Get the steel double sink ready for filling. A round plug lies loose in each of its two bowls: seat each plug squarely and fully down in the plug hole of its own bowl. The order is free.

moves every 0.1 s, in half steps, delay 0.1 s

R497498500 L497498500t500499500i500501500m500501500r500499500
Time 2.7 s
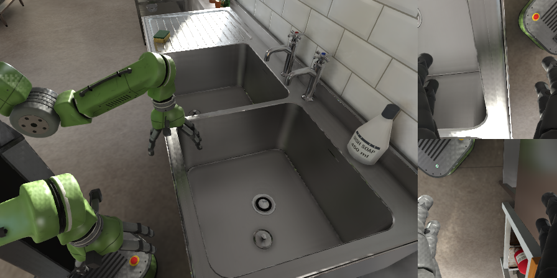C546 R448637296505600509597493525126t518426647i518574647m482574647r482426647e371596284 L473637375507600494401507492126t518574647i518426647m482426647r482574647e395593364

L500486497499498499500t500494500i500506500m500506500r500494500
L506466495496492496500t500488500i500512500m500512500r500488500
R497500500 L522454489492486494500t500489500i500511500m500511500r500489500
L540450478488482492500t500491500i500511500m500511500r500489500e531492507
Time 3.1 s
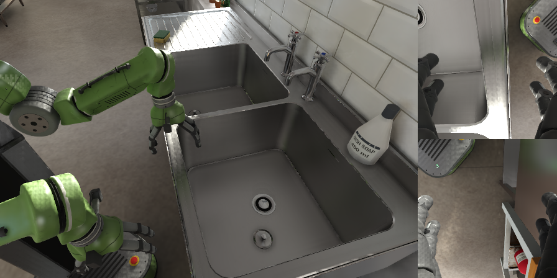C546 R447637296505600509597493525126t518426647i518574647m482574647r482426647e371596284 L476630373511599490402509484107t518562647i518438647m482438647r482562647e396591364

L553458469485476489500t500494500i500511500m500511500r500489500
L560468465482474486500t500495500i500511500m500511500r500489500
L562480464482472486500t500495500i500511500m500511500r500489500
L559486467482472486500t500493500i500511500m500511500r500489500
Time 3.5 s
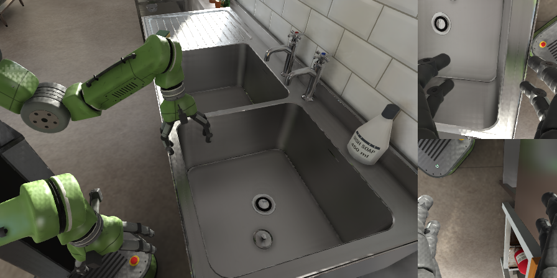C546 R448637296505600509597493525126t518426647i518574647m482574647r482426647e371596284 L488624366521596483407514467089t518555647i518450647m482450647r482550647e403590366

L556490469482472486500t500492500i500511500m500511500r500489500
L553494472482472486500t500492500i500511500m500511500r500488500
L550498472484472485500t500491500i500512500m500512500r500488500
L550498472483472483500t500491500i500512500m500512500r500488500
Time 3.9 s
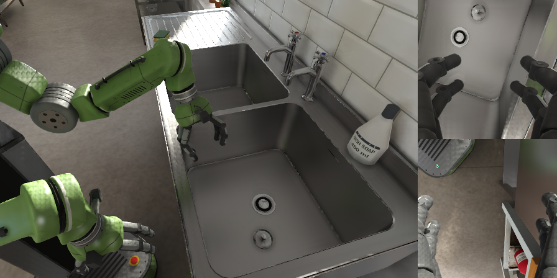C546 R447637296505600509597493525126t518426647i518574647m482574647r482426647e371596284 L500623360533591477417517447065t518545647i518464647m482464647r482536647e407592366

L550500472483472483500t500492500i500505500m500505500r500495500
L548502473482472486500t500489500i500505500m500505500r500496500
L547504472482472486500t500495499i500502499m500502499
L548504473484470485500t500496499i500510498m500510498r500491498
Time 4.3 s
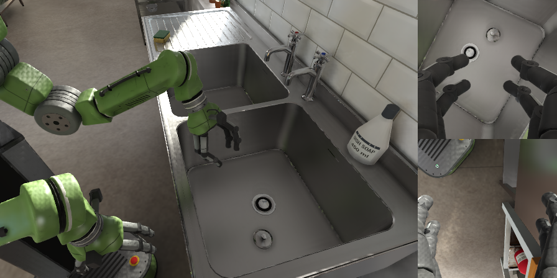C546 R447637296505600509597493525126t518426647i518574647m482574647r482426647e371596284 L512623354547584474432516429046t518533647i518471647m482471647r482529647e408593366

L548506470484470485500t500497500i500501500m500501500r500499500
L548506470483472483500t500496500
L550508472481472485500t500499500i500498500m500498500r500501500
L551508470482472486500t500497500i500498500m500498500r500501500
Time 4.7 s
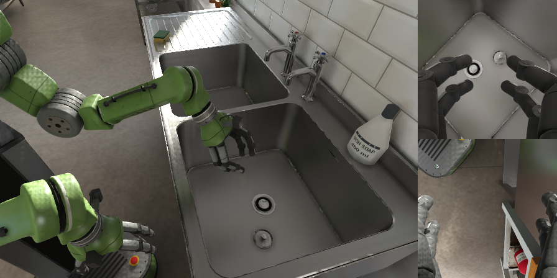C546 R447637296505600509597493525126t518426647i518574647m482574647r482426647e371596284 L525625347562574475452511413041t518530646i518473646m482473646r482527647e410595365

L556510466484470485500t500498500i500499500m500499500
L559512464484470485500
L560514462484474485500
L559514464487478488500
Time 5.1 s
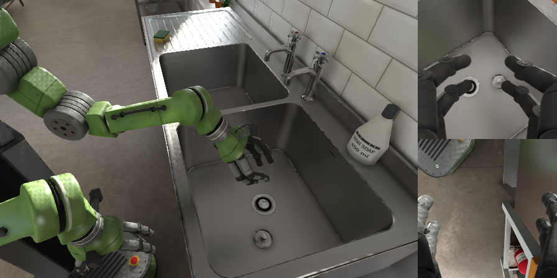C546 R447637296505600509597493525126t518426647i518574647m482574647r482426647e371596284 L536627341572567480469504405040t518528646i518472646m482472646r482527647e415596364

L550512469489482491500
L538510474493486493500
L522506483496492496500
L507502493
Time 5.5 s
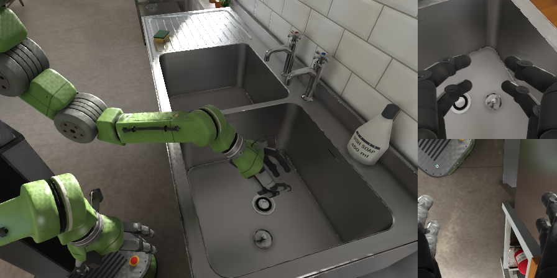C546 R448637296505600509597493525126t518426647i518574647m482574647r482426647e371596284 L546629335577562484479500402040t518528646i518472646m482472646r482527647e422596361

hold
L496498501
hold
hold
hold
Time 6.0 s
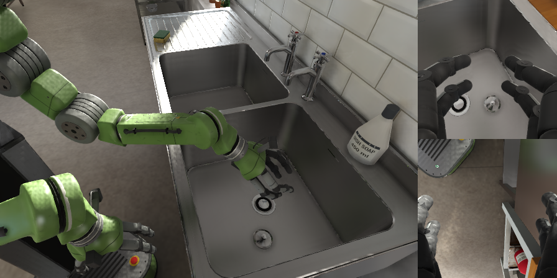C546 R448637296505600509597493525126t518426647i518574647m482574647r482426647e371596284 L546630335577562484479500402040t518528646i518472646m482472646r482527647e422596361

L497498500
L494496500
hold
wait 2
L500514494503504503500
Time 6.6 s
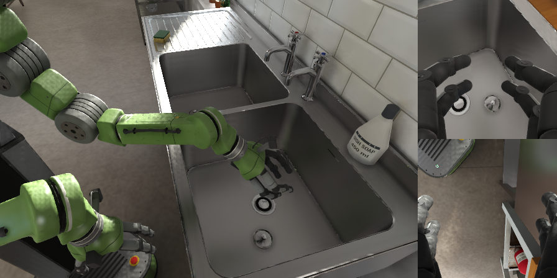C546 R447637296505600509597493525126t518426647i518574647m482574647r482426647e371596284 L545629335577562484479500402040t518528646i518472646m482472646r482527647e422596361

L501532489504510507500
L501542486505514512500
L502542487508518515500
L502544487509522519500
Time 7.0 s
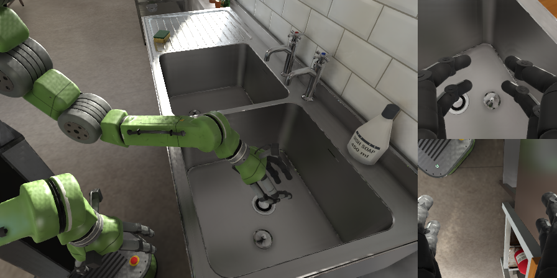C546 R447637296505600509597493525126t518426647i518574647m482574647r482426647e371596284 L546636333571567480472501404040t518528646i518472646m482472646r482527647e426595361

L502546485510524520500
L502544485510524520500
L501544486510524520500
L502544487509524522500
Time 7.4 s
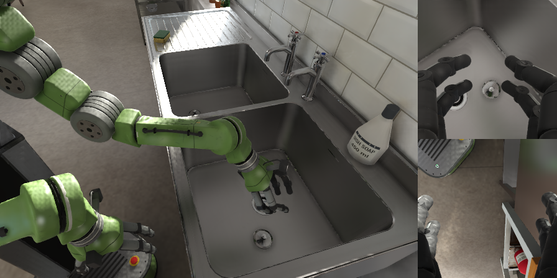C546 R448637296505600509597493525126t518426647i518574647m482574647r482426647e371596284 L547647330557578474456503410040t518528646i518472646m482472646r482527647e436592359

L501546489509522522500
L502544490509520519500
L500542492509518516500
L499536493506514513500
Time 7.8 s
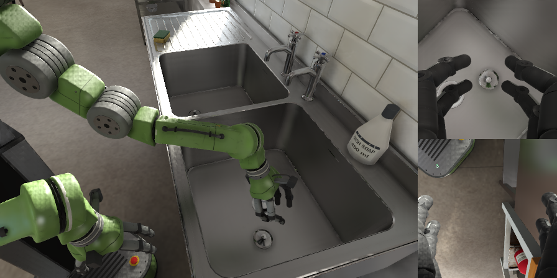C546 R448637296505600509597493525126t518426647i518574647m482574647r482426647e371596284 L547657327541587472442501419040t518528646i518472646m482472646r482527647e448587357

L496530496505510509500
L496516498503506503500
hold
L497496500500500500500
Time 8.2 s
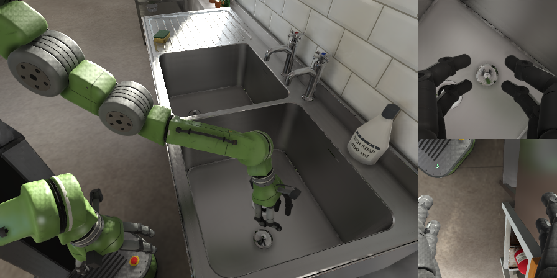C546 R448637296505600509597493525126t518426647i518574647m482574647r482426647e371596284 L547663327534590472436500423040t518528646i518472646m482472646r482527647e452585357

hold
L499498499
R499508499e501508499 L499506499e501512499
R499522499e501522499 L497520500e500528500
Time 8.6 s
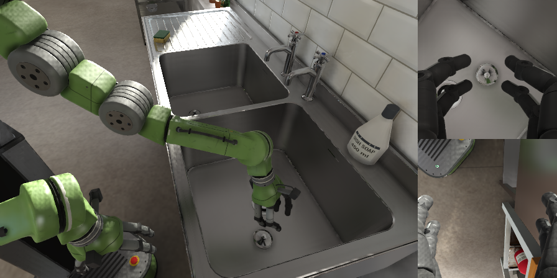C546 R448637296505600509597493525126t518426647i518574647m482574647r482426647e371597284 L547663327534590472437500423040t518528646i518472646m482472646r482527647e452585357

R497538500e501538499 L496536501e500542500
R497548500e500548500 L497550500e503546500
R497558500e500552500 L497558500e507548499
R497556500e500552500 L497554500e504546499
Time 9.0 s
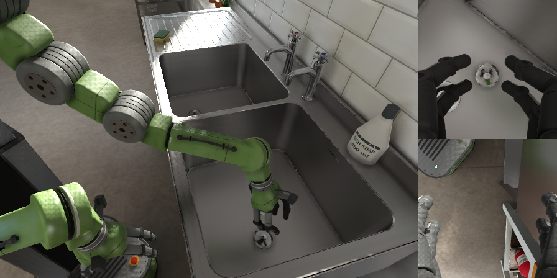C546 R447648296505600509597493525126t518426647i518574647m482574647r482426647e370606284 L547674327534590472437500423040t518528646i518472646m482472646r482527647e453595357

R497548500e500548500 L497546500e503546500
R497544500e501546499 L499544499e503544500
R497544500e503546500 L497542500e503544500
R497540500e503544500 L497536500e500546500
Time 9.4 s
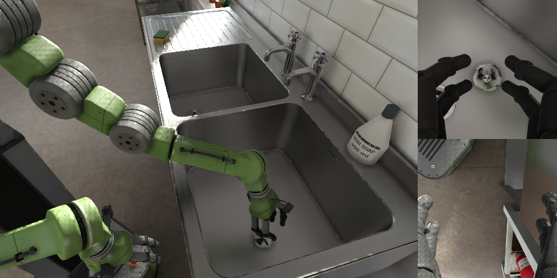C546 R447657296505600509597493525126t518426647i518574647m482574647r482426647e370616284 L547683327534590472437500423040t518528646i518472646m482472646r482527647e453605357

R497526500e504538499 L497526500e497542500
R497512500 Le500522500
hold
hold
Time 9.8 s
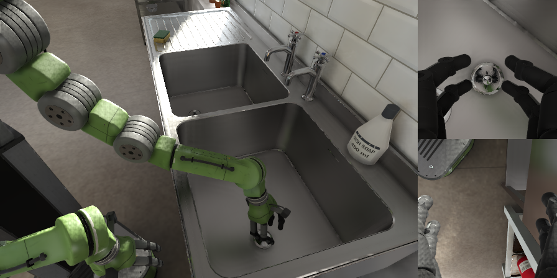C546 R448662296505600509597493525126t518426647i518574647m482574647r482426647e371621284 L547688327534590472437500423040t518528646i518472646m482472646r482527647e452610357

hold
hold
L499520499
L499542499
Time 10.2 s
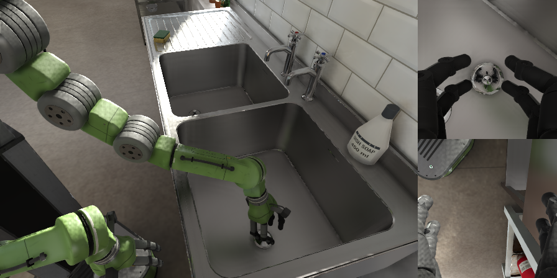C546 R447662296505600509597493525126t518426647i518574647m482574647r482426647e371621284 L547689327534590472437500423040t518528646i518472646m482472646r482527647e453610357

L499552499
L499546499
L499536499
L497524500
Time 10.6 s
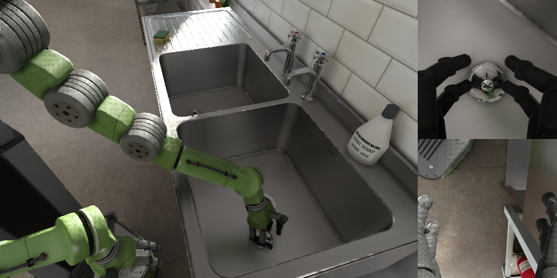C546 R448662296505600509597493525126t518426647i518574647m482574647r482426647e371621284 L547700326534590472437500423040t518528646i518472646m482472646r482527647e459607355

L497512500
L496502501
hold
hold
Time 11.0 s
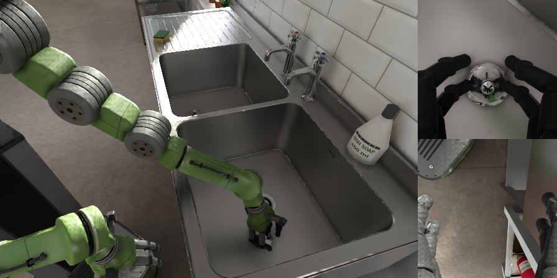C546 R447662296505600509597493525126t518426647i518574647m482574647r482426647e371621284 L547701326534590472437500423040t518528646i518472646m482472646r482527647e460605355

hold
hold
hold
L494496500
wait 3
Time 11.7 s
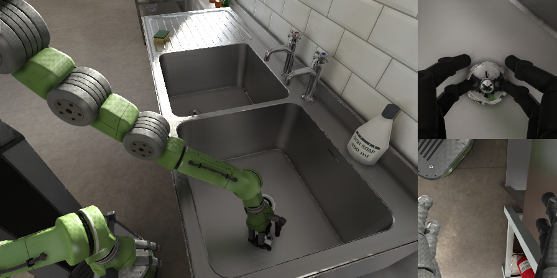C546 R447662296505600509597493525126t518426647i518574647m482574647r482426647e371621284 L547702326534590472436500423040t518528646i518472646m482472646r482527647e460606355

hold
Lm500504501r500496501
Lm500508498r500492498
Lm500508498r500491498
Lm500508498r500492498
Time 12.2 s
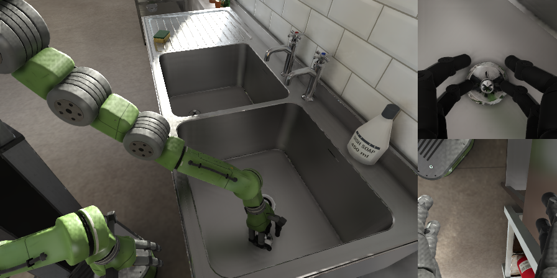C546 R448662296505600509597493525126t518426647i518574647m482574647r482426647e371621284 L547701326534590472437500423040t518528646i518472646m482477646r482522646e460606355

Lm500506499r500493499
L497498500m500506499r500494499
Lm500506499r500494498
Lm500506499r500493498
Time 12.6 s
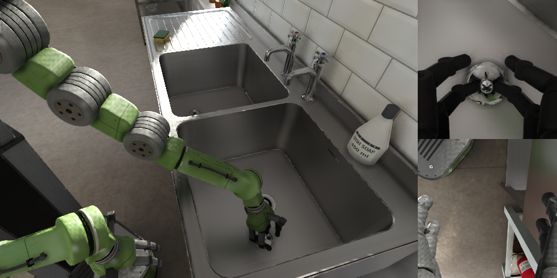C546 R447662296505600509597493525126t518426647i518574647m482574647r482426647e371621284 L547701326534590472437500423040t518528646i518472646m482483645r482516645e460606355

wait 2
R499496499 L497494500
R499490499e501490499 L497488500e501490499
R497486500e500484500 L497482500e504482499
R496488498
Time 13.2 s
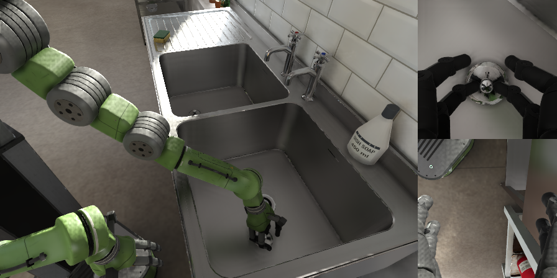C546 R448661296505600509597493525126t518426647i518574647m482574647r482426647e371620284 L547700326534590472437500423040t518528646i518472646m482483645r482516645e460604355

hold
hold
hold
L498484504
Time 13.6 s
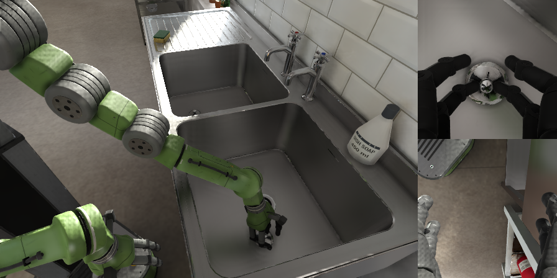C546 R447660296505600509597493525126t518426647i518574647m482574647r482426647e370619284 L547700326534590472437500423040t518528646i518472646m482483645r482515645e460604355

L499472511500498500500
L503464530500496500500
L506464548500494500500
L509470567500492500500
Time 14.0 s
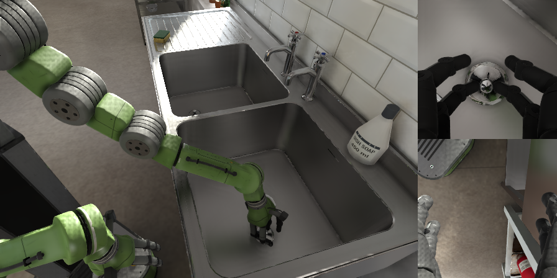C546 R447660296505600509597493525126t518426647i518574647m482574647r482426647e371619284 L548694331534590473438500422040t518528646i518472646m482483645r482515645e456607358

R499500501 L512480580500490500500
L515490586500490500500
L514500584500490500500
L511512576500490500500
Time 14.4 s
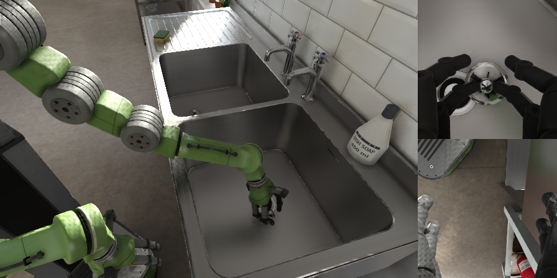C546 R448660296505600509597493525126t518426647i518574647m482574647r482426647e371619284 L551691348536590475443499418040t518528646i518472646m482483645r482515645e457606365

L509520561501492499500
L505524541
L502524523501498499500
L500514508500498500500
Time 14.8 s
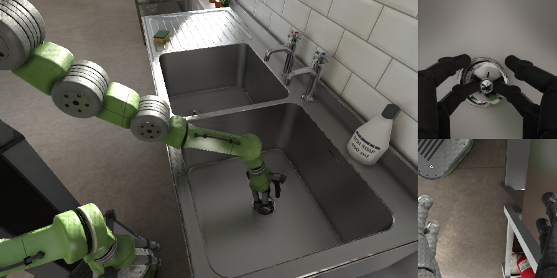C546 R448660296505600509597493525126t518426647i518574647m482574647r482426647e371619284 L553697360538590477447500415040t518528646i518472646m482483645r482515645e463602370

hold
hold
hold
hold
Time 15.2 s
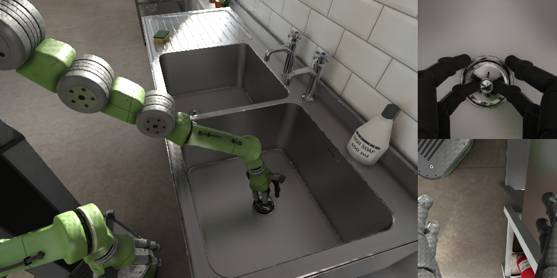C546 R448660296505600509597493525126t518426647i518574647m482574647r482426647e371619284 L553698360538590477448500415040t518528646i518472646m482483645r482515645e464601370

hold
R497504500 L496502498e501502499
R497516500e501518499 L496514498e501516499
R497530500e503532500 L497530500e501532499
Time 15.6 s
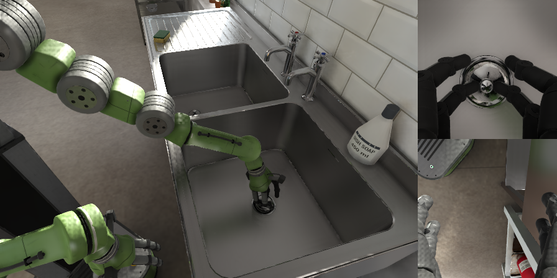C546 R447661296505600509597493525126t518426647i518574647m482574647r482426647e370621284 L553699360538590477448500415040t518528646i518472646m482483645r482515645e464602370

R499536499e503538500 L497536500e503538500
R499530499e503532500 L497528500e501532499
R499514499 L494518500e501516499
Lm500502500r500495500e503502500
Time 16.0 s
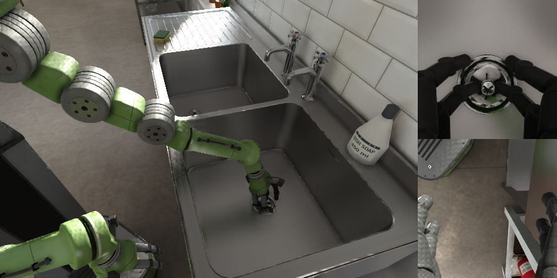C546 R447667296505599509597493525126t518426647i518574647m482574647r482426647e371627284 L554703360538590477448500415040t518528646i518472646m482484644r482517644e464608370

hold
hold
hold
L489524499
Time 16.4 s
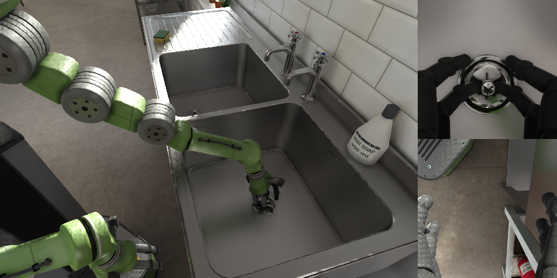C546 R447667296505600509597493525126t518426647i518574647m482574647r482426647e371627284 L554703360537590477448500415040t518528646i518472646m482485644r482517644e464608370

L486532499500500497500
L483538499499500496500
L480544499499500496500
hold
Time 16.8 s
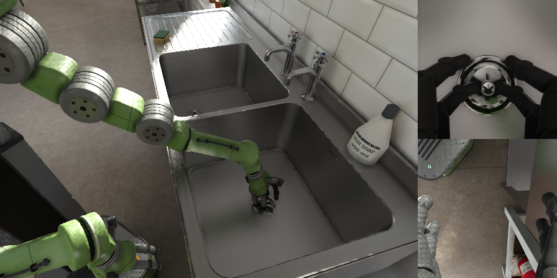C546 R446667296505599509597493525126t518426647i518574647m482574647r482426647e371627284 L554703360541588477449501414040t518528646i518472646m482485643r482518643e463609370

L483542499501502501500
L486534499500502506500m500501501r500497501
L490522498500502508500
L493510498500502508500
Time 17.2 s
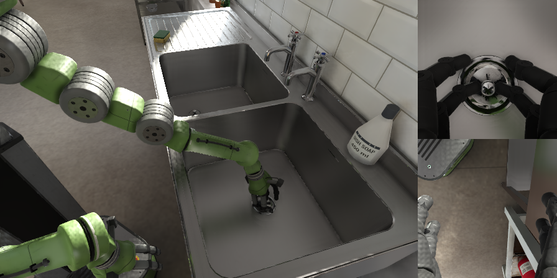C546 R447667296505599509597493525126t518426647i518574647m482574647r482426647e371627284 L554703360538590477448500414040t518528646i518472646m482485643r482518643e465607370

L493502498500500508500
L493500498
L492500500r500498500
hold
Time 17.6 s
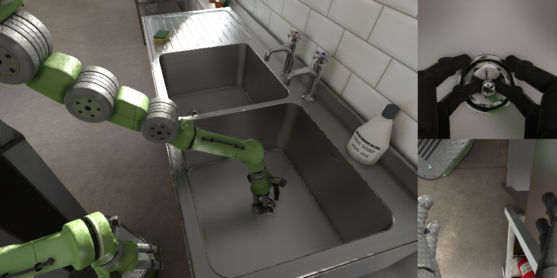C546 R448668296505600509597493525126t518426647i518574647m482574647r482426647e371627284 L554703360534591477448498414040t518528646i518472646m482484644r482518644e466607370

Lr500497499
Lr500498499
Lm500501500r500499500
Lt500501500m500499500r500501500
L494500500t500502500i500498500m500498500r500502500
Lt500501500i500499500
L494498500t500498500i500501500r500501500
Lt500498500i500501500
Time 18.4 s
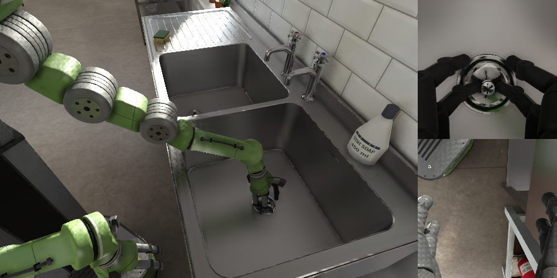C546 R447667296505600509597493525126t518426647i518574647m482574647r482426647e371627284 L554703360535591477448498415042t518529646i518471646m482484644r482519644e465607370

L494496500500500503500
L496494498
L496492498
L497490500501500501500
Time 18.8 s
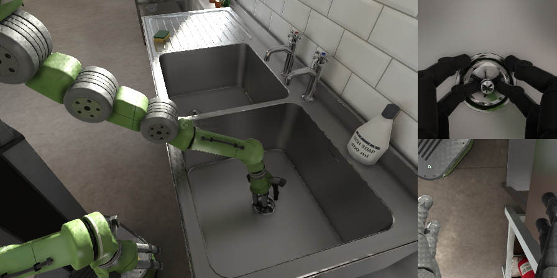C546 R447668296505600509597493525126t518426647i518574647m482574647r482426647e370627284 L553703360533592477448497415039t518528646i518472646m482482644r482519644e465607370

L497490500
Lm500499500r500501500
Lm500493501r500506501
Lm500492501
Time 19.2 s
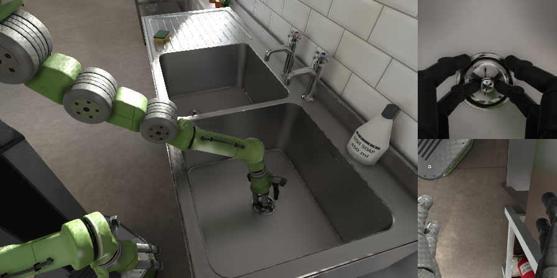C546 R447667296505600509597493525126t518426647i518574647m482574647r482426647e370627284 L553702360532592478448497414039t518528646i518472646m482481644r482520644e465606369

Lm500493502r500506502
Lm500496501
R497494500 L497492500m500497501r500503501
R497482500e503484500 L497478500e504480502
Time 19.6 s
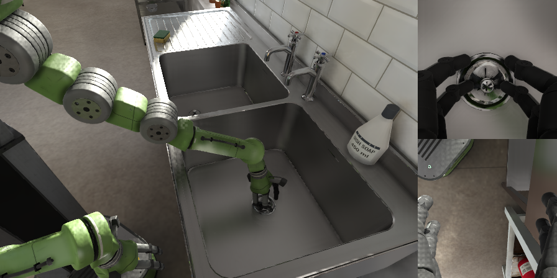C546 R447667296505600509597493525126t518426647i518574647m482574647r482426647e371627284 L553702360532592478448497414039t518528646i518472646m482473646r482527646e465607369

R497466500e503466500 L497462500e503466500
R497450500e503456500 L496448498e496464501
R497450500e503456500 L494448500e493466501
R499454499e503458500 L496452498e500460500
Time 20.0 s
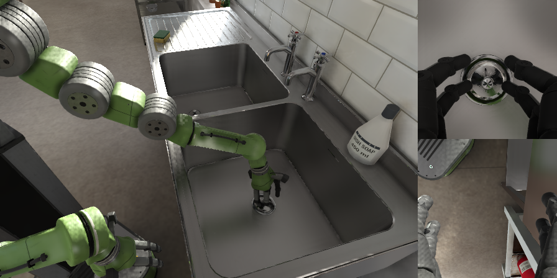C546 R447660296505600509597493525126t518426647i518574647m482574647r482426647e371619284 L553694360533592478448498415039t518528646i518472646m482472646r482528646e464600369

R497462500e503460500 L497458500e506454500
R499470499e500462500 L497470500e517446501
L497484500e515460502
R497498500 Le508484500
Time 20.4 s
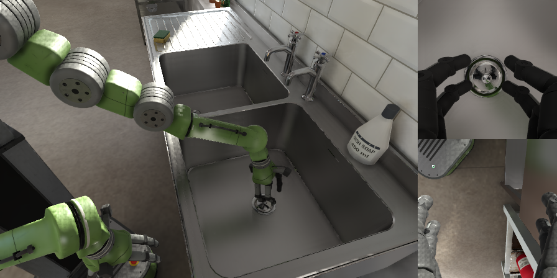C546 R447652296505600509597493525126t518426647i518574647m482574647r482426647e371612284 L554687360533592478448498414039t518528646i518472646m482472646r482528646e466591370

hold
hold
hold
L497474500499498499500e480518499
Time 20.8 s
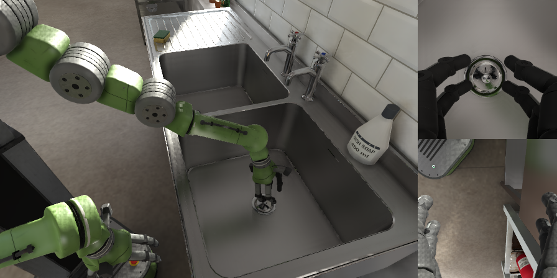C546 R447653296505600509597493525126t518426647i518574647m482574647r482426647e370612284 L553687360533592478448498414039t518528646i518472646m482472646r482528646e466591370

L496450501499494499500
L491428508499488499500
L488414513497484497500
L483404523496480493500
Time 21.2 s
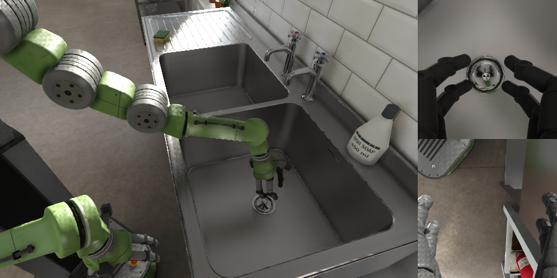C546 R448653296505600509597493525126t518426647i518574647m482574647r482426647e370612284 L553676361535591479453497412039t518528646i518472646m482472646r482528646e455598369

L478400530495476488500
L472402541494474487500
L467406548494472484500
L463414554494470484500
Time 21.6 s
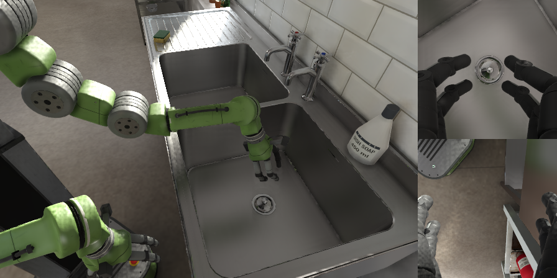C546 R447653296505600509597493525126t518426647i518574647m482574647r482426647e370611284 L549656368546587482469497405039t518528646i518472646m482472646r482528646e441602370

L460420560495470483500
L457428565497470481500
L455436570498468480500
L452444572498466480500
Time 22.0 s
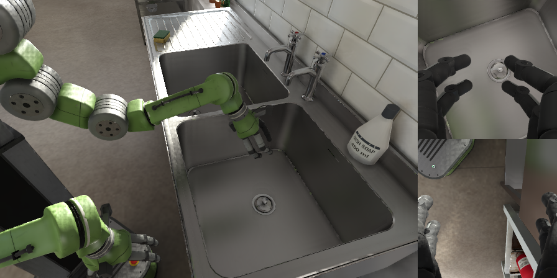C546 R447653296505600509597493525126t518426647i518574647m482574647r482426647e370611284 L541640381560580491490497401039t518528646i518472646m482472646r482528646e427605371

L450450574500466482500
L452458575501466483500
L452462578502466485500
L449470581504466486500
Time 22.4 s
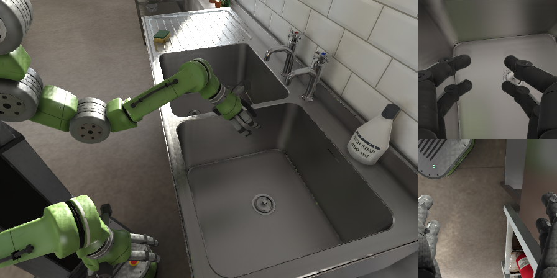C546 R447653296505600509597493525126t518426647i518574647m482574647r482426647e371611284 L530629399571570509517496401039t518528646i518472646m482472646r482528646e415607370

L447476582503464489500e462510491
L447482582505462493500e472508493
L448486583504462496500e482504495
L448492586501462499500e490500498
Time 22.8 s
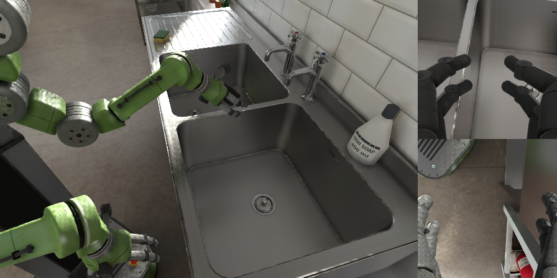C546 R447653296505600509597493525126t518426647i518574647m482574647r482426647e371612284 L519625417570565529542497409039t518528646i518472646m482472646r482528646e409608369

L450500588500462503500e498500504
L450506588498462504500e507498507
L451512589497464508500e515498514
L454516587495464510500
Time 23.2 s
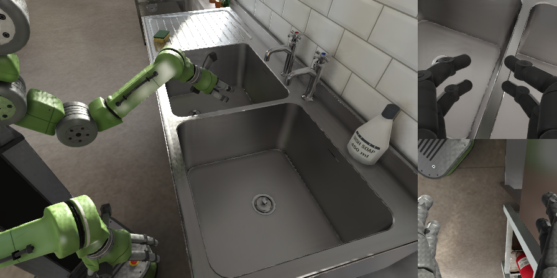C546 R447653296505600509597493525126t518426647i518574647m482574647r482426647e371612284 L510626434560567544562496421039t518528646i518472646m482472646r482528646e410608370

L457520584492464509500
L457526581489466512500
L459530580488468513500
L460534578487468512500
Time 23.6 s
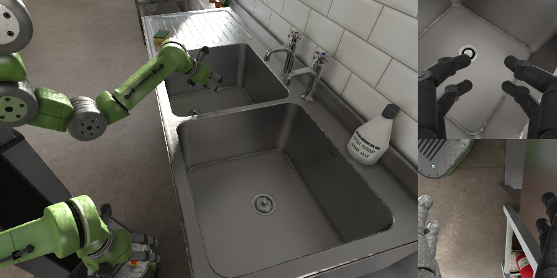C546 R447653296505600509597493525126t518426647i518574647m482574647r482426647e371612284 L500632454540576552581497441039t518528646i518472646m482472646r482528646e416606376

L462540577485470510500
L463546576484470512500
L464550574482470510500
L464554574481470509500
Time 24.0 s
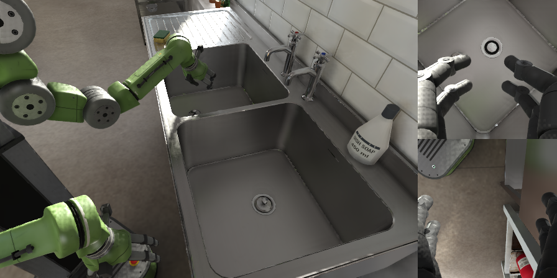C546 R447653296505600509597493525126t518426647i518574647m482574647r482426647e371612284 L493641469524583550591498458039t518528646i518472646m482472646r482528646e424603387

L466562573483472507500
L467570572483472507500
L469574568483474505500
L474578564486476502500
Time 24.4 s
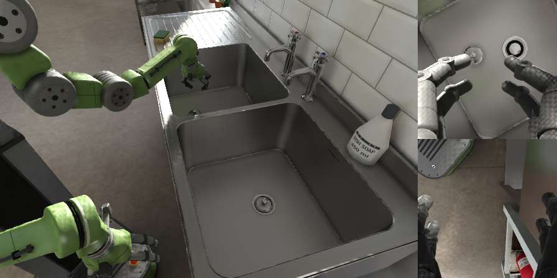C546 R447653296505600509597493525126t518426647i518574647m482574647r482426647e371612284 L486655484510591541598499478039t518528646i518472646m482472646r482528646e431598401

L477582558489478502500
L480578550493480501500
L483570542497484500500
L490554528500490500500
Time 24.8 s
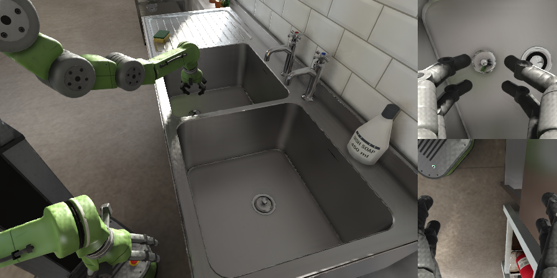C546 R447653296505600509597493525126t518426647i518574647m482574647r482426647e371612284 L481674497501594534600500495039t518528646i518472646m482472646r482528646e437591415

L492538518500494500500
L495518507
L497504500
hold
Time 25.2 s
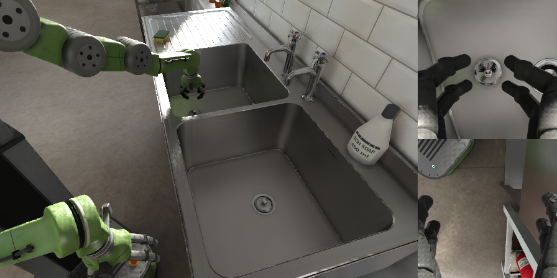C546 R447653296505600509597493525126t518426647i518574647m482574647r482426647e370612284 L480679500500594534600500498039t518528646i518472646m482472646r482528646e440586421

hold
hold
hold
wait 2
L499496496
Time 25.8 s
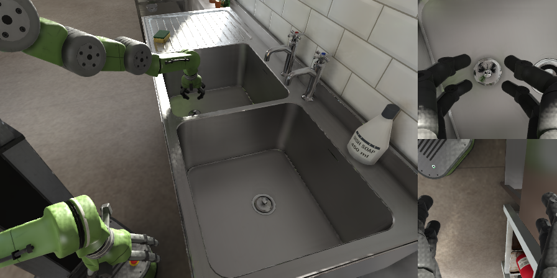C546 R447653296505600509597493525126t518426647i518574647m482574647r482426647e371612284 L480680499500594534600500498039t518528646i518472646m482472646r482528646e440586421

hold
L497498497
hold
R497502500 L496502498e501502501
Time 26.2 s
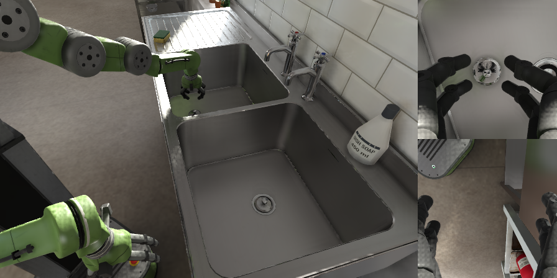C546 R447653296505600509597493525126t518426647i518574647m482574647r482426647e371612284 L480680499500594534600500498039t518528646i518472646m482472646r482528646e440586421

R497514500e501516501 L497512500e501514501
R499532499e501534501 L497528500e501530501
R499546499e501546501 L499542499e501542501
R499554499e500550500 L499552499e505542506
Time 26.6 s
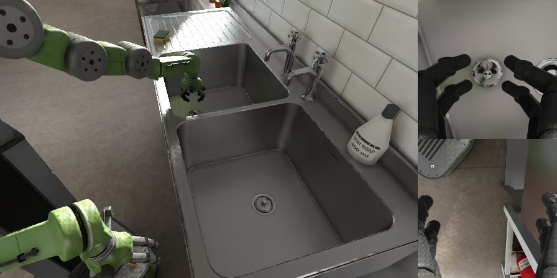C546 R447659296505600509597493525126t518426647i518574647m482574647r482426647e371618284 L480686499500594534600500498039t518528646i518472646m482472646r482528646e440592421

R497558500e499552501 L499556499e509532513
R497552500e500550500 L496550498e504538507
R497544500e501546501 L496544498e501542501
R497542500e501544501 L497540497e499546499
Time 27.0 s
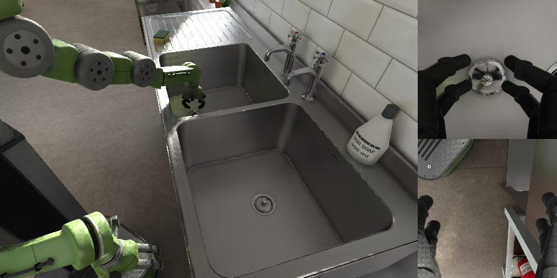C546 R447670296505600509597493525126t518426647i518574647m482574647r482426647e370628284 L480697499500594534600500498039t518528646i518472646m482472646r482528646e441601422

R499534499e503542500 L499530499e496552493
R499520499e504528502 L497516497e494542490
hold
R497498500
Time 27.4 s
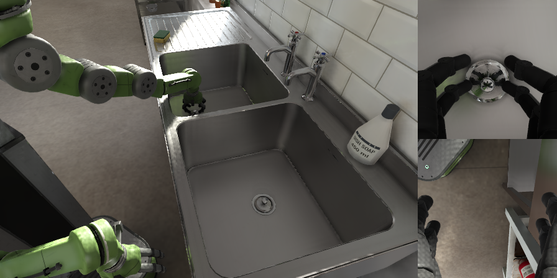C546 R448675296505600509597493525126t518426647i518574647m482574647r482426647e371634284 L480702499501594534600500498039t518528646i518472646m482472646r482528646e440609421

hold
hold
Lm500501500r500498500
Lm500504501r500496501
Lm500508499r500493499
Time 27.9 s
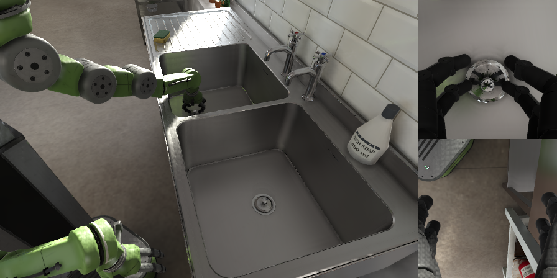C546 R447675296505600509597493525126t518426647i518574647m482574647r482426647e371634284 L480702499500594534600500498039t518528646i518472646m482473647r482526647e440609421

Lm500508498r500492498
Lm500509498r500492498
Lm500507498r500493498
Lm500506499r500494499
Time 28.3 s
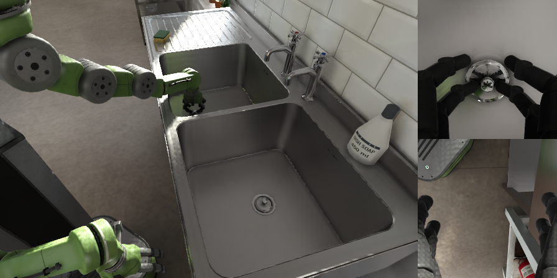C546 R447675296505600509597493525126t518426647i518574647m482574647r482426647e371634284 L480702499500594534600500498039t518528646i518472646m482483645r482517645e440609421

Lm500506498r500494499
Lm500506498
hold
hold
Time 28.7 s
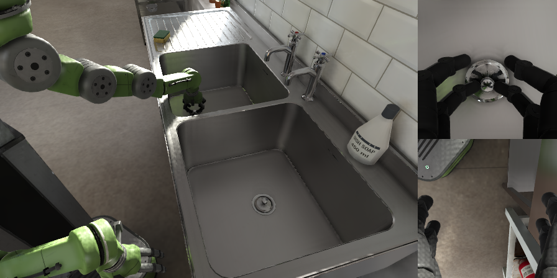C546 R447675296505600509597493525126t518426647i518574647m482574647r482426647e371634284 L480702499500594534600500498039t518528646i518472646m482484645r482516645e440609421

L501484499
L509468498
L526452496501502499500
L543444494501506499500
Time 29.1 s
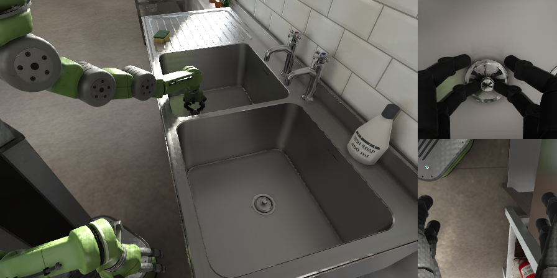C546 R447675296505600509597493525126t518426647i518574647m482574647r482426647e371634284 L483697499501594534600500498039t518528646i518472646m482484645r482516645e440610419

L558442493501518499500
L568444493503528500500
L567450491504534499500
L563458492504536499500
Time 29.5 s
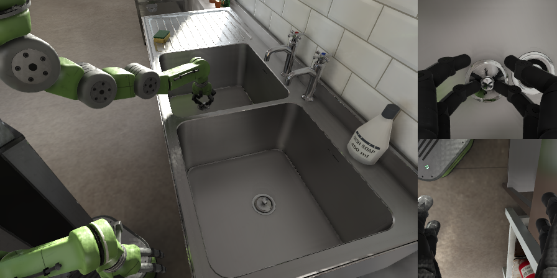C546 R447675296505600509597493525126t518426647i518574647m482574647r482426647e371634284 L497686498507593536598500480039t518528646i518472646m482484645r482516645e445606418

L561462494503536497500
L561462494503534497500
L559466491503532497500
L557468492504528499500
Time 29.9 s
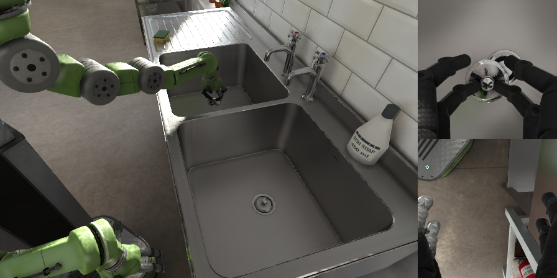C546 R447675296505600509597493525126t518426647i518574647m482574647r482426647e371634284 L510678497517592535590500456039t518528646i518472646m482484645r482516645e450601419

L548472494503520497500
L536478495501514499500
L517488495
hold
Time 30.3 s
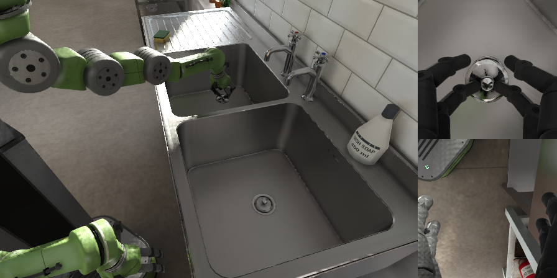C546 R448675296505600509597493525126t518426647i518574647m482574647r482426647e371634284 L519675496521591534585500447039t518528646i518472646m482484645r482516645e455593421

hold
hold
hold
hold
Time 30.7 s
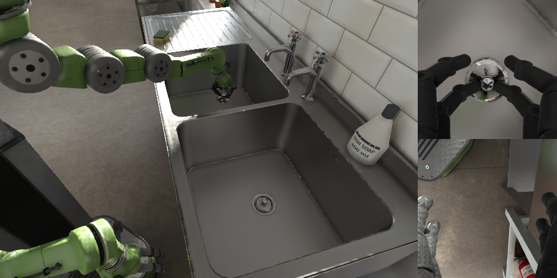C546 R447675296505600509597493525126t518426647i518574647m482574647r482426647e370634284 L519675496521592534585500447039t518528646i518472646m482484645r482516645e455593421

L495496497
hold
hold
hold
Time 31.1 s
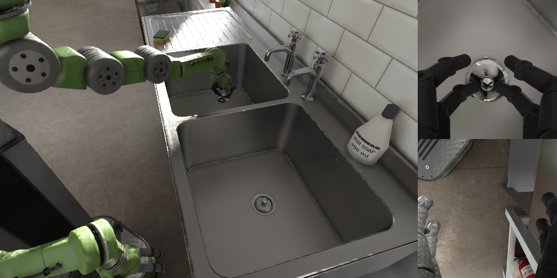C546 R447675296505600509597493525126t518426647i518574647m482574647r482426647e371634284 L519675496521591534585500447039t518528646i518472646m482484645r482516645e454593421

L496496498
Re503502500 Le505476506
Re503504500 Le511456512
Le516448515
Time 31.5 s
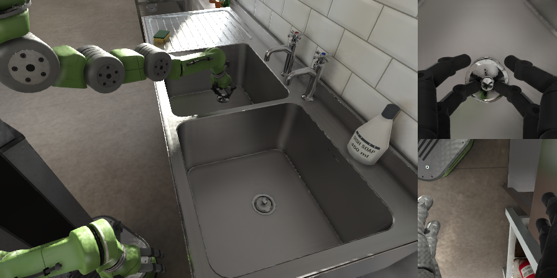C546 R447675296505600509597493525126t518426647i518574647m482574647r482426647e371635284 L519674496521591534585500447039t518528646i518472646m482484645r482516645e456589422

Le515454516
Re500496500 Le512462513
hold
hold
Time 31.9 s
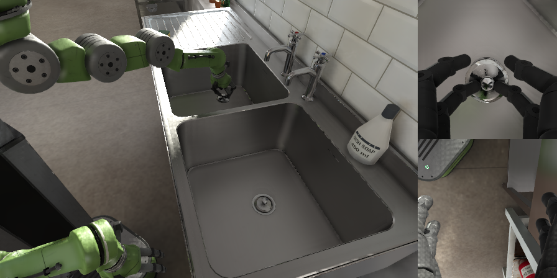C546 R447675296505600509597493525126t518426647i518574647m482574647r482426647e371634284 L519674496522591534585500447039t518528646i518472646m482484645r482516645e458581425

hold
hold
hold
R497506500e501506501 L495502497e501500501
R497520500e501520501 L495516497e501514501
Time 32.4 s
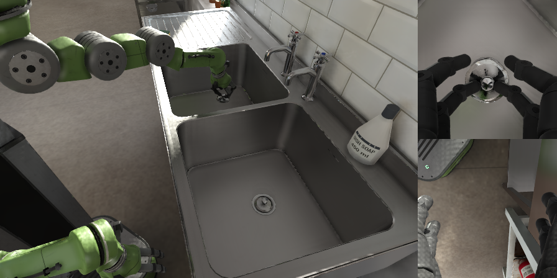C546 R448675296505600509597493525126t518426647i518574647m482574647r482426647e370635284 L519675496521591534585500447039t518528646i518472646m482484645r482516645e458580425

R497536500e503536500 L496534498e500538500
R499548499e503548500 L499546499e499558499
R499556499e500552500 L499554499e495572494
R499554499e500550500 L497554497e495572494
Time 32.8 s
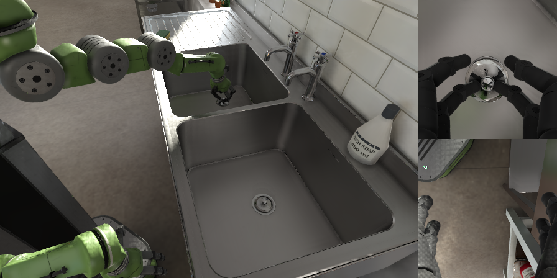C546 R447684296505600509597493525126t518426647i518574647m482574647r482426647e370644284 L519683496522591534585500447039t518528646i518472646m482484645r482516645e458591425

R497548500e500548500 L496546498e497560497
R497546500e501548501 L496542498e499554499
R497544500e501546501 L496540498e500546500
R497534500e504542502 L496532498e504526504
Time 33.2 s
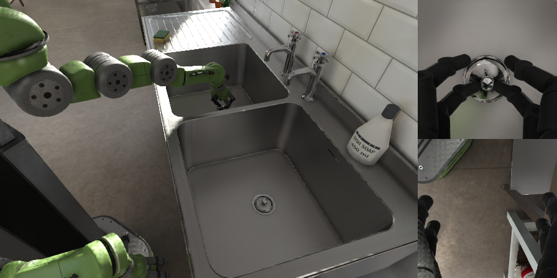C546 R447695296505600509597493525126t518426647i518574647m482574647r482426647e370654284 L519694496521592534585500447039t518528646i518472646m482484645r482516645e458602424

R497518500e504528502 L496514498e504510504
hold
L497496497
R499500499
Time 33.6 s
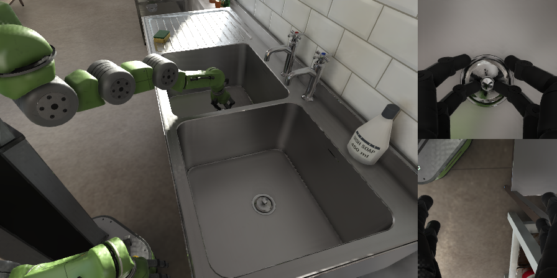C546 R447698296505600509597493525126t518426647i518574647m482574647r482426647e371658284 L519697496521591534585500447039t518528646i518472646m482484645r482516645e458603425

hold
hold
L495500497
L492506494
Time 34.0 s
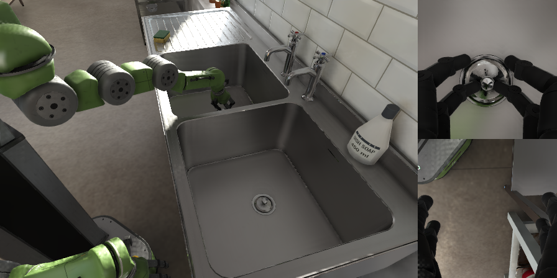C546 R448698296505600509597493525126t518426647i518574647m482574647r482426647e371658284 L519698496521591534585500447039t518528646i518472646m482484645r482516645e458603425

L492506494
hold
L496498498
hold
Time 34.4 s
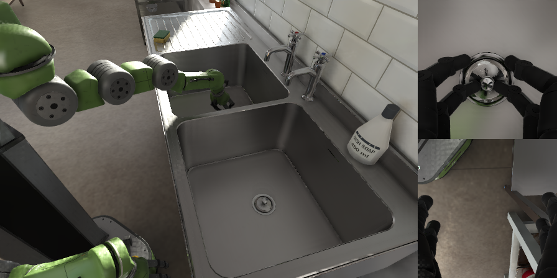C546 R447698296505600509597493525126t518426647i518574647m482574647r482426647e371658284 L518699495521591534585500447039t518528646i518472646m482484645r482516645e458603425

hold
R497504500 L496502498
R497518500e500516500 L496514498e500520500
R497530500e501532501 L496528498e501528501
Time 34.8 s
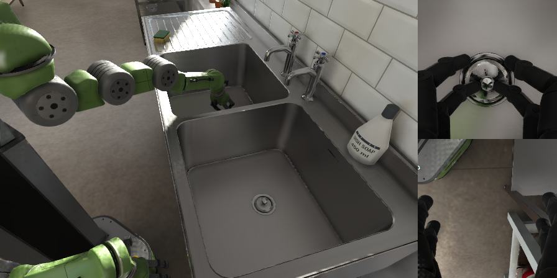C546 R447699296505600509597493525126t518426647i518574647m482574647r482426647e370659284 L518700495521592534585500447039t518528646i518472646m482484645r482516645e458605425

R497532500e503538500 L497530497e501534501
R500520500e503524500 L497522497e497528497
Lm500504499r500498500
hold
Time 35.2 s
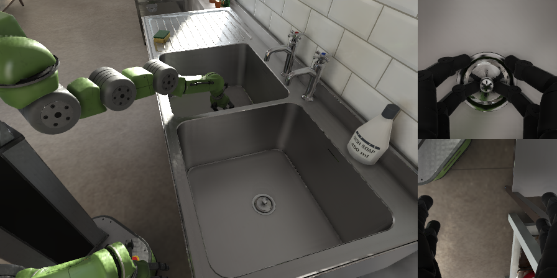C546 R447705296505599509597493525126t518426647i518574647m482574647r482426647e371664284 L518703496522591535585500447039t518528646i518472646m482483644r482516644e458608425

hold
hold
L493526495500500500500
L491534492r500499501
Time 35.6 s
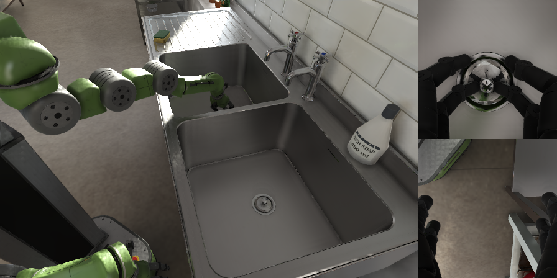C546 R447705296505600509597493525126t518426647i518574647m482574647r482426647e371664284 L518703496522591534585500447039t518528646i518472646m482483643r482516644e458609425

L489542491500500500500
L489548488500500500500
L489550488
L489546488
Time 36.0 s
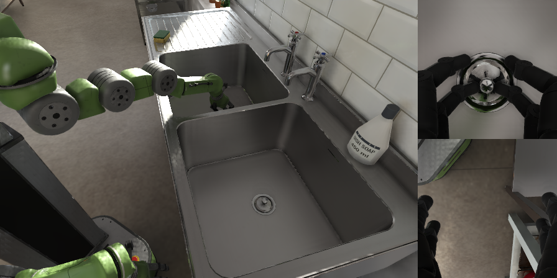C546 R447705296505599509597493525126t518426647i518574647m482574647r482426647e371664284 L518703496524590536585499447039t518528646i518472646m482483643r482516643e458609425

L492536491r500499501
L495524494497500505500m500503500
L495512497497500505500
L496502496
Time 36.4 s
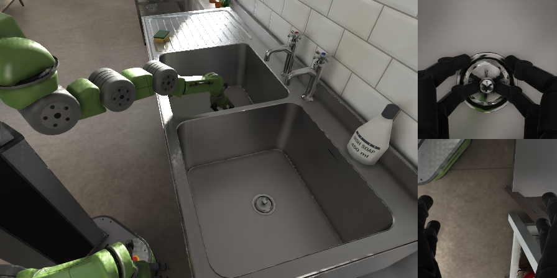C546 R447705296505600509597493525126t518426647i518574647m482574647r482426647e371664284 L518703496522592534585500447039t518528646i518472646m482483643r482516643e458609425

L496500496499500501500
hold
hold
hold
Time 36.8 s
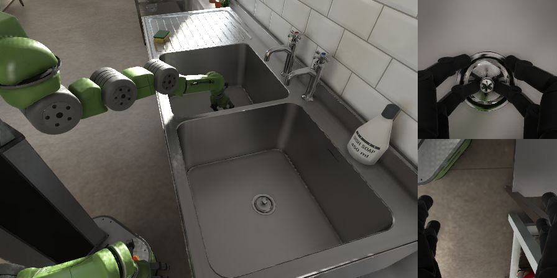C546 R447705296505600509597493525126t518426647i518574647m482574647r482426647e371664284 L518703496521592533585500447039t518528646i518472646m482483644r482516644e459607426

Lm500502500
Lm500501500
L496500498t500501500i500499500m500499500r500501500
Lt500502500i500498500m500499500r500502500
Lt500501500i500499500m500499500
L497498497t500499500i500501500
L497496497
L497494497m500499500
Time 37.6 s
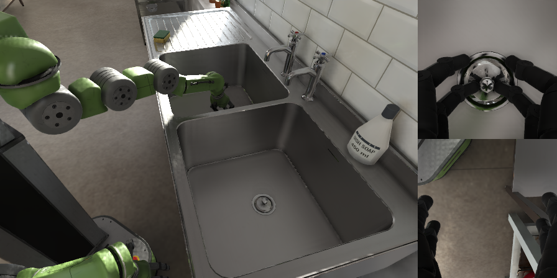C546 R447705296505600509597493525126t518426647i518574647m482574647r482426647e371664284 L518703495521592533585500447040t518528646i518472646m482482644r482517644e459607426

L497492497500500500500
L496490498
L496492498m500499500r500501500
Lm500494502r500508502
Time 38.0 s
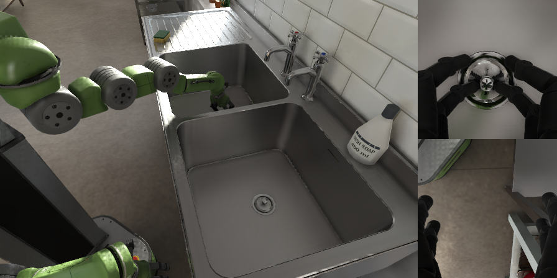C546 R447705296505600509597493525126t518426647i518574647m482574647r482426647e371664284 L518702495521592533585500447039t518528646i518472646m482481644r482518644e459605426

Lm500492502r500509502
Lm500493502
Lr500504501
R499488499e503492500 L496486498m500498501e500502497
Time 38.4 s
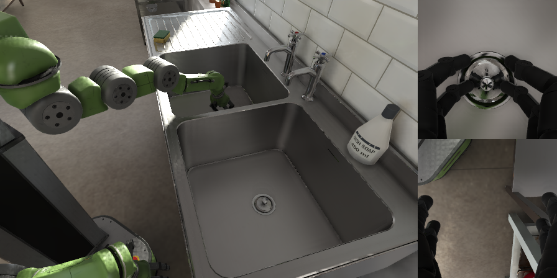C546 R447705296505600509597493525126t518426647i518574647m482574647r482426647e371664284 L518702495521592533585500447039t518528646i518472646m482473646r482527646e459605426

R497472500e501474501 L496470498e497486497
R499456499e500454500 L499454499m500499500r500501500e499468499
R497450500e500448500 L496448496e500456500
R497444500e503448500 L496440498500500500500e501448501
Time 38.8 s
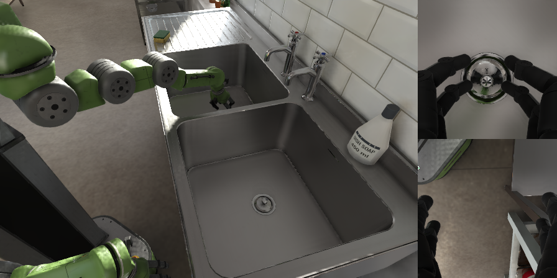C546 R447697296505600509597493525126t518426647i518574647m482574647r482426647e371656284 L518694495521592533585500447039t518528646i518472646m482473646r482527646e459598426

R499444499e503450500 L496442498e500450500
R499456499e501452501 L495454497e497466497
R500472500e500466500 L497470497e497484497
R497488500
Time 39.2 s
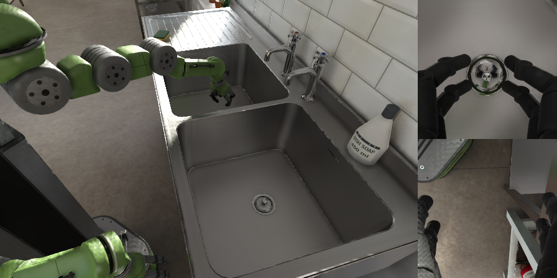C546 R448687296505600508597493525126t518426647i518574647m482574647r482426647e371647284 L518685495521592533585500447039t518528646i518472646m482472646r482528646e459589426

hold
hold
hold
L496494498
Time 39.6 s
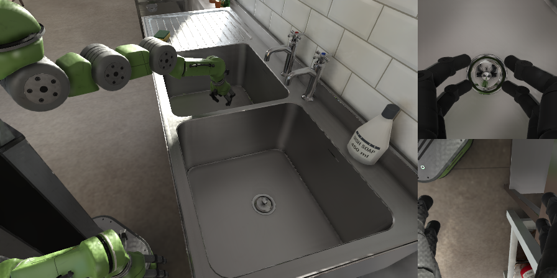C546 R447687296505600509597493525126t518426647i518574647m482574647r482426647e370647284 L518685495521592533585500447039t518528646i518472646m482472646r482528646e459589426

L497492500499500501500
L497486500496500504500
L497478500494500505500e487572488
L497462500e475604474
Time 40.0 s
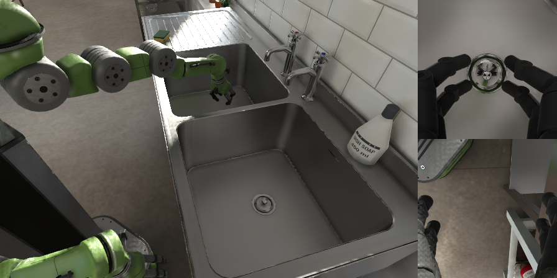C546 R447687296505600509597493525126t518426647i518574647m482574647r482426647e370647284 L519681496518594530585501447039t518528646i518472646m482472646r482528646e458595424

L493454495e476590476
L495444494503500497500e483556481
L496428496509502492500e479554476
L496416496518504487500
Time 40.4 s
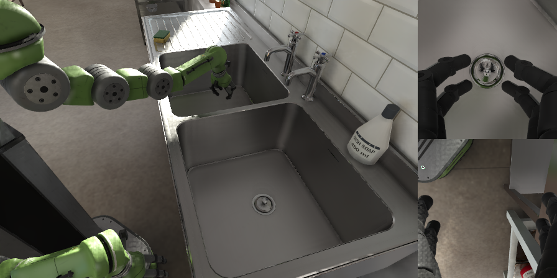C546 R447687296505600509597493525126t518426647i518574647m482574647r482426647e370647284 L519671495521592533584500446039t518528646i518472646m482472646r482528646e452612419

L493418495525504483500
L495426494527504482500
L495434494527504482500
L495436494528504480500
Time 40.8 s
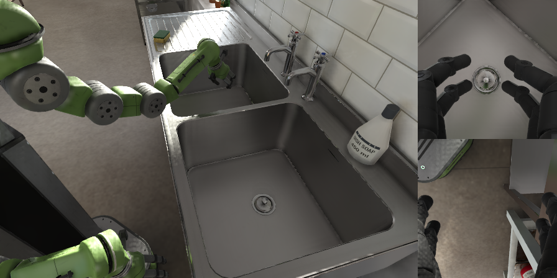C546 R447687296505600509597493525126t518426647i518574647m482574647r482426647e371647284 L518655495533581548583500444039t518528646i518472646m482472646r482528646e446624411

L493436495528506480500
L495432497527506479500
L496428498524504482500
L496432498518502487500
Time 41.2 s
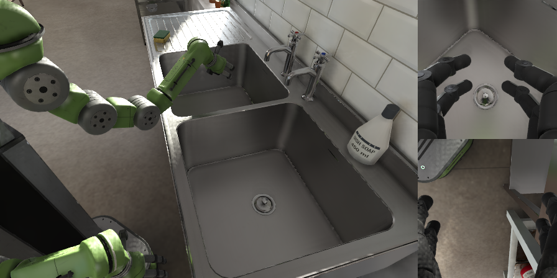C546 R447687296505600509597493525126t518426647i518574647m482574647r482426647e371647284 L518640494545566560580499441039t518528646i518472646m482472646r482528646e441631406

L499444499510502494500
L499458499
L497478500
L497490500
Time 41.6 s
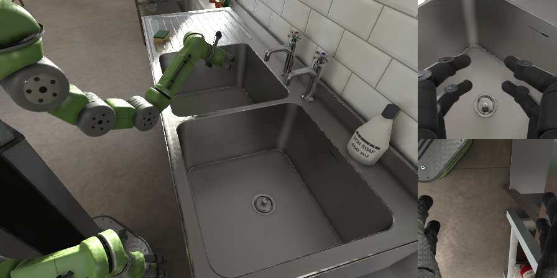C546 R447687296505600509597493525126t518426647i518574647m482574647r482426647e371647284 L518632494548561563580500440039t518528646i518472646m482472646r482528646e441630406

hold
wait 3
L499498501
hold
hold
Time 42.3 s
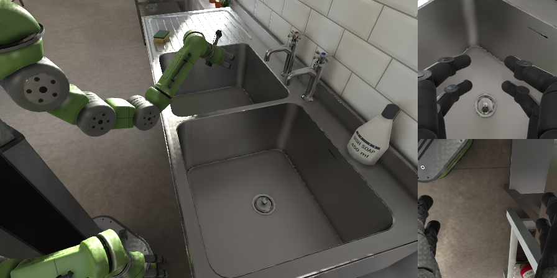C546 R447687296505600509597493525126t518426647i518574647m482574647r482426647e371647284 L518631494547562563580500440039t518528646i518472646m482472646r482528646e441630406

hold
hold
hold
hold
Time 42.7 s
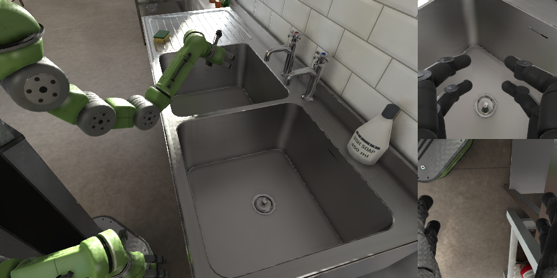C546 R447687296505600509597493525126t518426647i518574647m482574647r482426647e371647284 L518631494547562563580500440039t518528646i518472646m482472646r482528646e441630406

hold
hold
hold
hold
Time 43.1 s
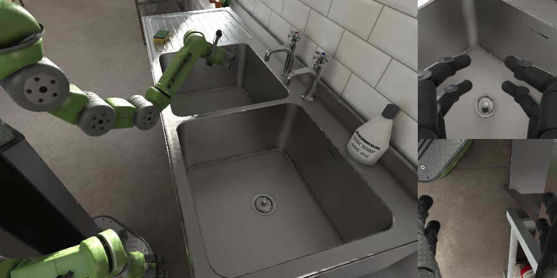C546 R447687296505600509597493525126t518426647i518574647m482574647r482426647e371647284 L518631494547562563580500440039t518528646i518472646m482472646r482528646e441630406

done
